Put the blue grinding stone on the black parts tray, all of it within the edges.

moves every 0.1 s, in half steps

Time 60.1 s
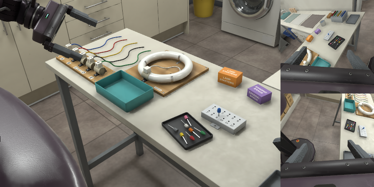C534 R538595331448564557561481577110e553568218 L461590446587549493471537412110e357550381

R499500498 L499498498500500500460
L511504496499496503460
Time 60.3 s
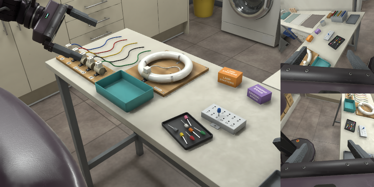C534 R538596331448564557561481577110e553568218 L461590446587549493472537411110e357550381

L529512493495490509460
L555520491493484514500
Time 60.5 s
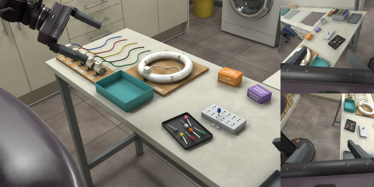C534 R538596331449564557561481577110e553568218 L465592446585553496475534409102e357550382

L577530488490480517500
L590536488489480520460
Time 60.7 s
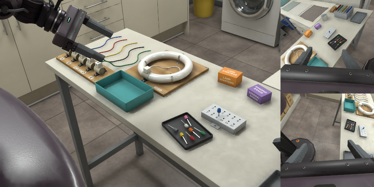C534 R538596331449564557561481576110e553568218 L475596444581558499479528406073e360551388

L592538487490478519460
L585536487491480516464
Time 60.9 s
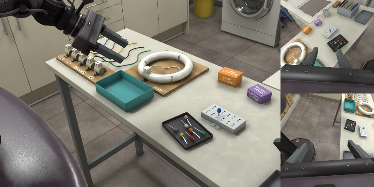C534 R538596331448564557561481577110e553568218 L485601443577564503485523404044e365555397

L575530489491482516500
L568530492491482515500e587634588
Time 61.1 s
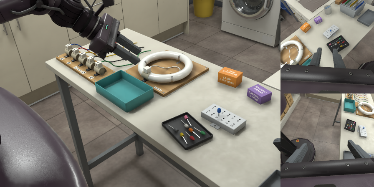C534 R538596331449564557561481577110e553568218 L494604442572569506491519402030e373565407

L572536491491480515500e615632577
L581538487492480518500e634594565
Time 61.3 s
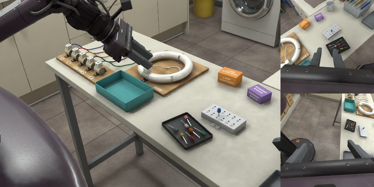C534 R538596331449564557561481577110e553568218 L499607442569572508496515401030e384580415

L588540484490480519500e632546550
R500498496 L591542485490480519500e625508538
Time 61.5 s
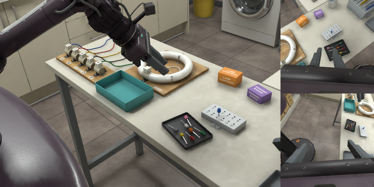C534 R538596331449564557561481577110e553568218 L512613440562578510504510401030e399585420

L587546486490480519500e621492527
L584548488490478519500e617478518
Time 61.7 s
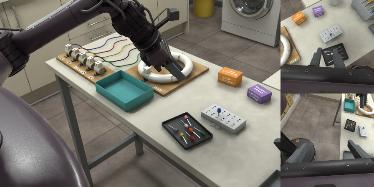C534 R538596331449564557562481576110e553568217 L520617439556582511509508401030e412585423

L582552491490478519500e618466509
L579554494490478519500e616462499
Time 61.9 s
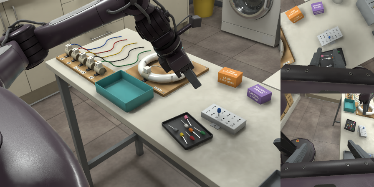C534 R538596331449564557561481576110e553568217 L532625437547588512519504402030e425581424

L569558496490478517500e606462490
L558556500490480517500e600468481
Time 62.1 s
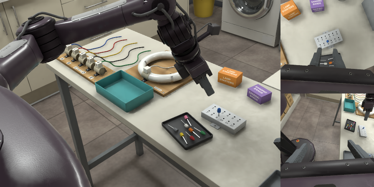C534 R538596331448564557561481577110e553568217 L539632437539591512526502404030e436577423

L540546503493482514500
L520534503493486509500
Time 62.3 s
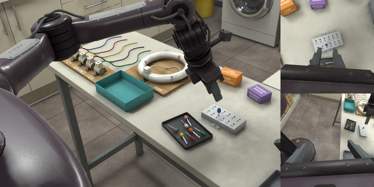C534 R538596331448564557561481576110e553569217 L544636437534593512532501405030e446575421

L505518502496492506500
hold
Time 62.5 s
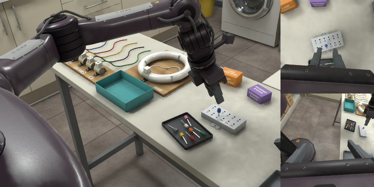C534 R538596331448564557561481577110e553569217 L544638438531594512534500406030e449575419

hold
hold
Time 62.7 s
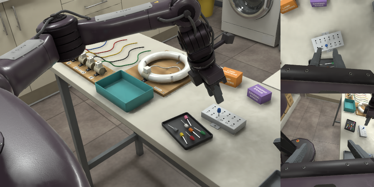C534 R538595331448564557561481577110e553569217 L544638438531594512534500406030e449575419

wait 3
L496498500
hold
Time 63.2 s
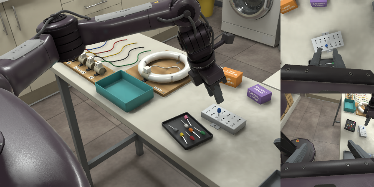C534 R538596331448564557561481577110e553569217 L544638438531594512534500406030e449575420

hold
hold
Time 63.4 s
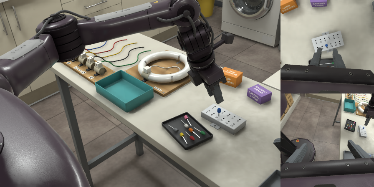C534 R538596331448564557561481577110e553569217 L544638438532594512534500406030e449575420

L503518503
L509538505
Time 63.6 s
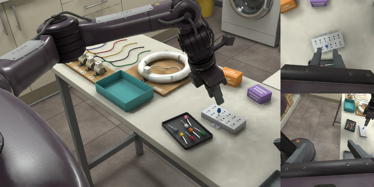C534 R538595331448564557561481577110e553569217 L544639438532594512534500406030e450576419

L511548506
L514548507
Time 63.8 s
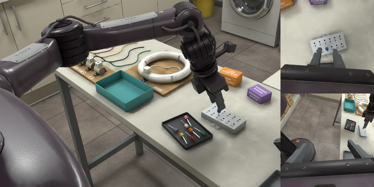C534 R538596331448564557561481576110e553569217 L546646439531594512534500406030e451578418

L510538504
L505524502
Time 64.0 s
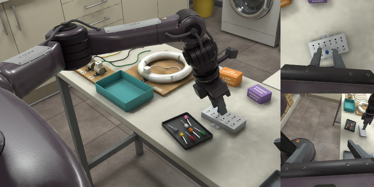C534 R538596331448564557561481577110e553569217 L547650440531594512534500406030e453580418

L501510502
hold
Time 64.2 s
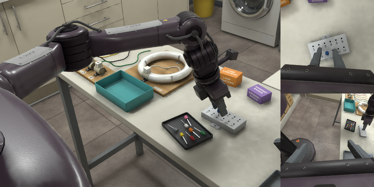C534 R538596331448564557561481577110e553569217 L548651440531594512534500406030e454581417

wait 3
L497498499500500500470
hold
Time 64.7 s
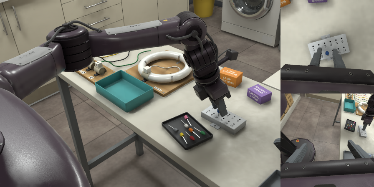C534 R538596331448564557561481577110e553569217 L548651440531594512534500406030e454581417

hold
hold
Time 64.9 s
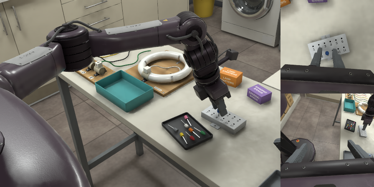C534 R538596331448564557561481577110e553569217 L548651440531594512534500406028e454581417

hold
hold
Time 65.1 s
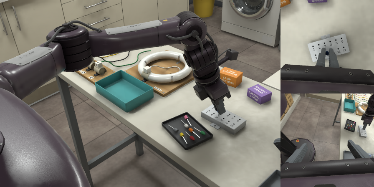C534 R538596331448564557561481577110e553569217 L548651440531594512534500406009e454581417

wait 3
L497494499
L497488499
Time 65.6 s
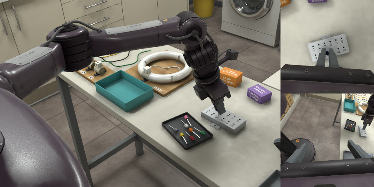C534 R538596331448564557561481577110e553569217 L548651440531594512534500406009e454580417

L497482499
L497478499
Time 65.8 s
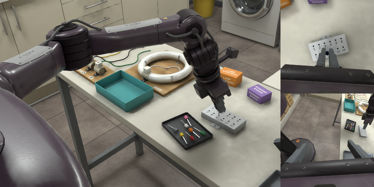C534 R538596331448564557561481577110e553569217 L548649440531594512534500406009e454580417

L497474499
L496472500
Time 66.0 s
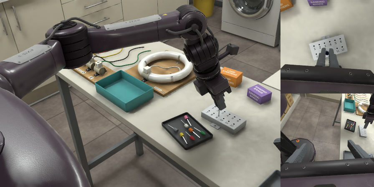C534 R538596331448564557561481577110e553569217 L548647440532594512534500406009e454578417

L493476499499510498500
L490482497499522498500
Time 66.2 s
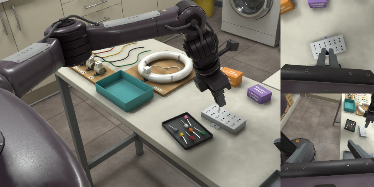C534 R538596331448564557561481577110e553569217 L548644440532594511531500405009e453577418

L483484494499530498500
L473484492499534498500
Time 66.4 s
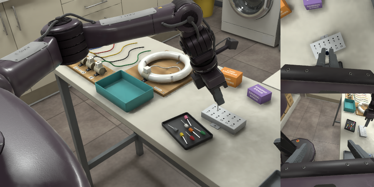C534 R538596331448564557561481577110e553569217 L546642439534594507520500402009e451577419

L468488491499534498500
L466492490499534498500
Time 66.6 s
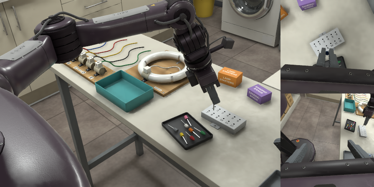C534 R538596331448564557561481577110e553569217 L543641438535594502507500400009e447576420

L466496490499536496500e472490511
L468498489497536497500e478482509
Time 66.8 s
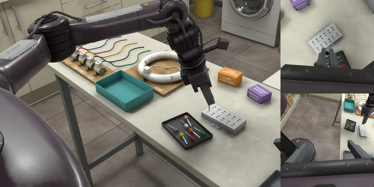C534 R538595331448564557561481577110e553569217 L539641437536593497493499400009e442575422

L466500490499536498500
L466502490499534498500
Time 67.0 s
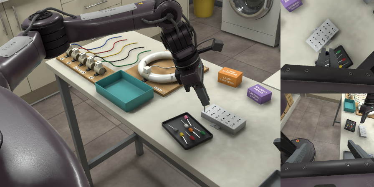C534 R538596331448564557561481577110e553568217 L536641436536593492479499402009e439574423

L467502492499534498500
L466502490499536498500
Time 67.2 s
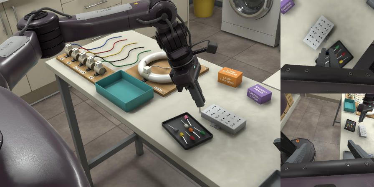C534 R538596331448564557561481577110e553568217 L533641436535593488470499405009e437574423

L466502490499536498500
L468504489499534498500e493488503
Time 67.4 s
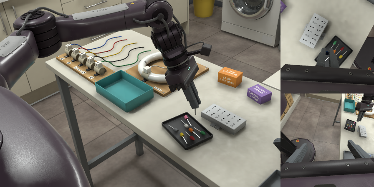C534 R538596331448564557561481577110e553568217 L529641434534592482453499412009e435573424

L468506489499534498500e494480502
L468504489499534498500e496478501
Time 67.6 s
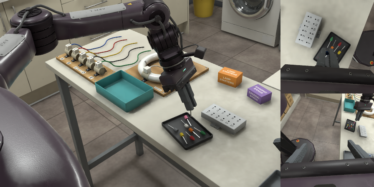C534 R538595331448564557561481577110e553569217 L525642433532592477442500418009e433571424

L468506491499534498500e500478500
L471508492499532498500e506478498
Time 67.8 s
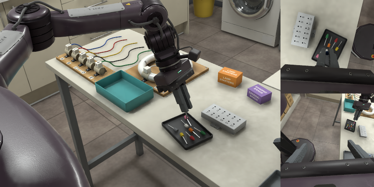C534 R538596331448564557561481577110e553569217 L522643433529592473432500427009e433569424

L478506494500526500500e512484497
L488506496500520500500e516488498
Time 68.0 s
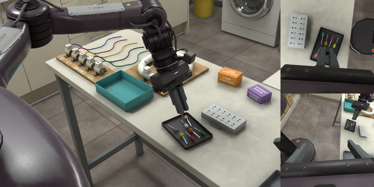C534 R538595331448564557561481577110e553568217 L520644432526592470424500434009e433567424

L493504499500512500500e514498498
hold
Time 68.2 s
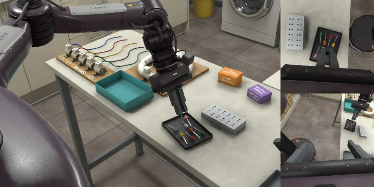C534 R538596331448564557561481577110e553568217 L519645432525592468421500438009e434566424

hold
hold
hold
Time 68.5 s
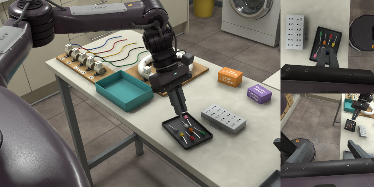C534 R538596331448564557561481577110e553568217 L519645432525592468421500439009e434566424

hold
L499498496
hold
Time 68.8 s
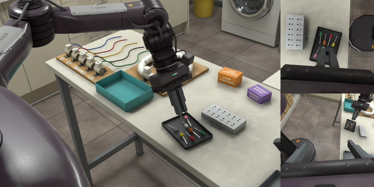C534 R538596331448564557561481577110e553568217 L519645432525592468421500439009e434566424

hold
hold
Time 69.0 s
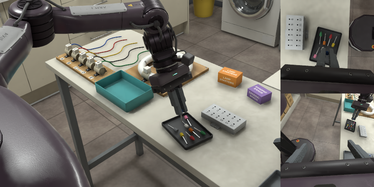C534 R538596331448564557561481577110e553568217 L519645432525592468421500439009e434566424

L501516497493506494508
L500532496485512489500
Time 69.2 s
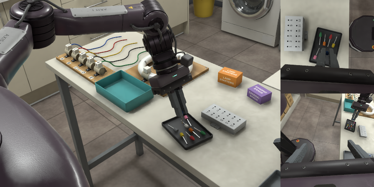C534 R538595331448564557561481577110e553568217 L519647431526590464419500441009e434567424

L500532496485512489500
L497522499487508490500
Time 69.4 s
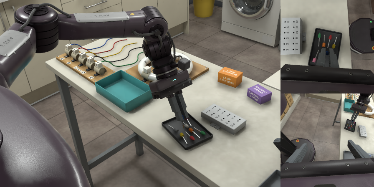C534 R538596331448564557561481577110e553568217 L520650431528586458417500445009e436570423

L493512505493504494500
L489506511
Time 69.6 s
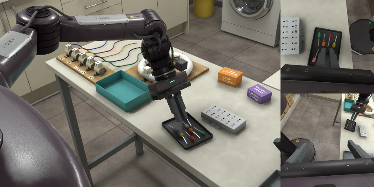C534 R538596331448564557561481577110e553568217 L519652432529585456416500446009e436571423

L486510514
L485514517e511498496
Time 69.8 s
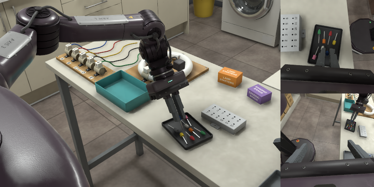C534 R538595331448564557561481577110e553568217 L518653434529585456416501445010e436571423

L486518514500500500508e511496496
Re503504503 L489520511e511502496
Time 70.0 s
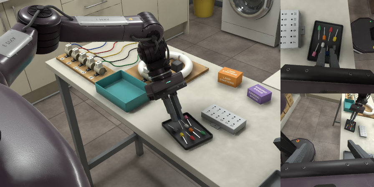C534 R538595331449564557561481577110e553567217 L516655436529585456416500446010e437570423

L492520507
L495514504
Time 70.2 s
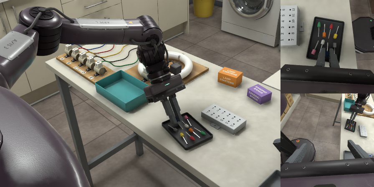C534 R538596331448564557562481577110e553569217 L516657437529585456416500446010e437571423

hold
hold
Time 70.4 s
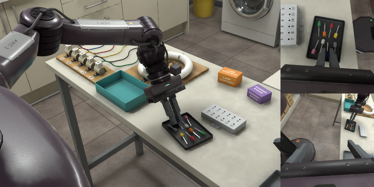C534 R538596331448564557561481577110e553568217 L516658437529585456416500446010e437572423

hold
L497500499500500500510
L497500499500500500505
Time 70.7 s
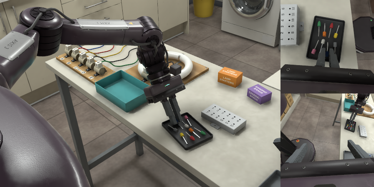C534 R538596331448564557561481577110e553568217 L516658437529585456416501446009e437572423

hold
hold
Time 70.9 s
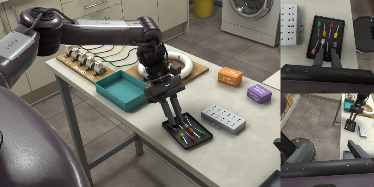C534 R538596331448564557561481577110e553568217 L516658437529585456416500446018e437572423

L499492496
L499482496
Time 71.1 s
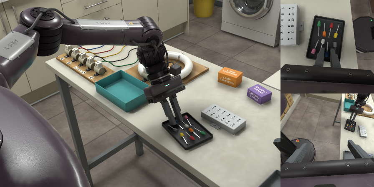C534 R538596331448564557561481577110e553568217 L516657437529585456416500446014e437572423

L496470501
L493462505
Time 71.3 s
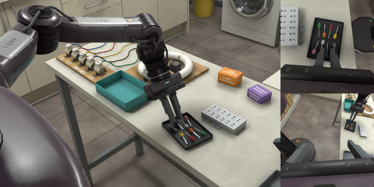C534 R538596331448564557561481577110e553568217 L516654437529585456416501446014e436570423

L493468505
hold
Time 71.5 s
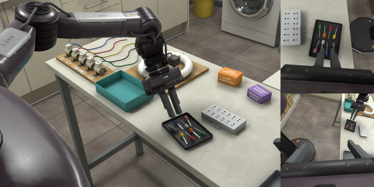C534 R538596331448564557561481577110e553568217 L515651438529585456416501446014e436568423

hold
hold
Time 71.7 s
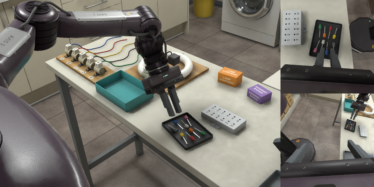C534 R538596331448564557561481577110e553568217 L515650438529585456416501446014e436568423

hold
L491468499506500504540
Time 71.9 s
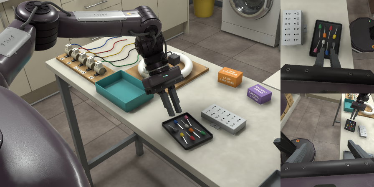C534 R538596331448564557561481577110e553568217 L515651438529585456416500446014e436568423

L483436496512500508540e490450496
L476418484515500511540e473436496
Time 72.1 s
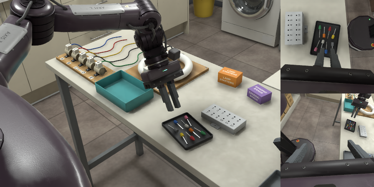C534 R538596331448564557561481577110e553568217 L514646438527587459416500446014e434563423

L470416469518500512540e469440493
L471430466515500511540e475448491
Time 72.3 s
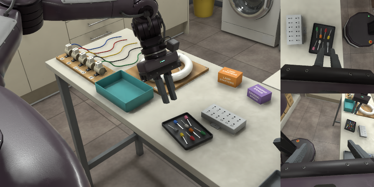C534 R538595331448564557561481577110e553568217 L511634435523591466416500445023e429556423

L477452470512500508537e485460491
L487476484507500506500e498480494
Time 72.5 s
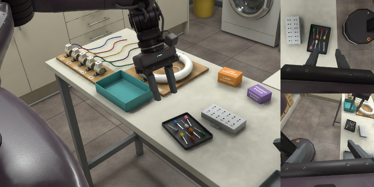C534 R538595331448564557561481577110e553569217 L508629432520594471416501445051e426551422

hold
hold
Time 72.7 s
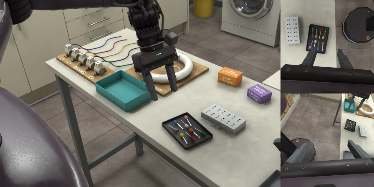C534 R538596331448564557561481577110e553568218 L508628431518594472416500445060e426550421

hold
hold
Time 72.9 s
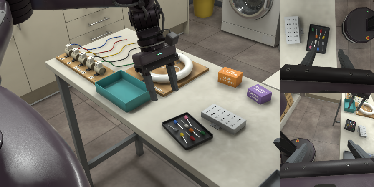C534 R538596331448564557561481577110e553568218 L508628431518594471416500445060e426551422

hold
hold
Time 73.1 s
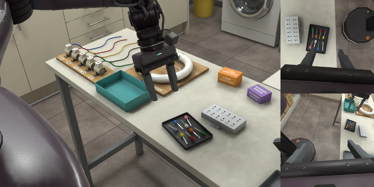C534 R538596331448564557561481577110e553568217 L508628431518594471416500445060e426551422

hold
hold
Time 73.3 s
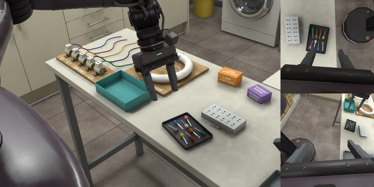C534 R538596331448564557561481577110e553568217 L508628431518594471416500445060e426551422

hold
hold
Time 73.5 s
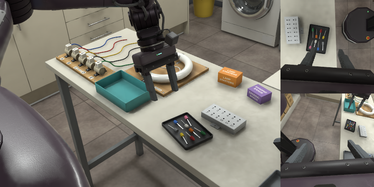C534 R538596331448564557561481577110e553568217 L508628431518594471416500446060e426551422

hold
hold
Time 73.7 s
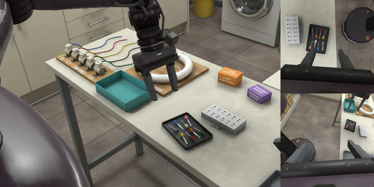C534 R538596331448564557561481577110e553568217 L508628431518594471416500446060e426551422

done
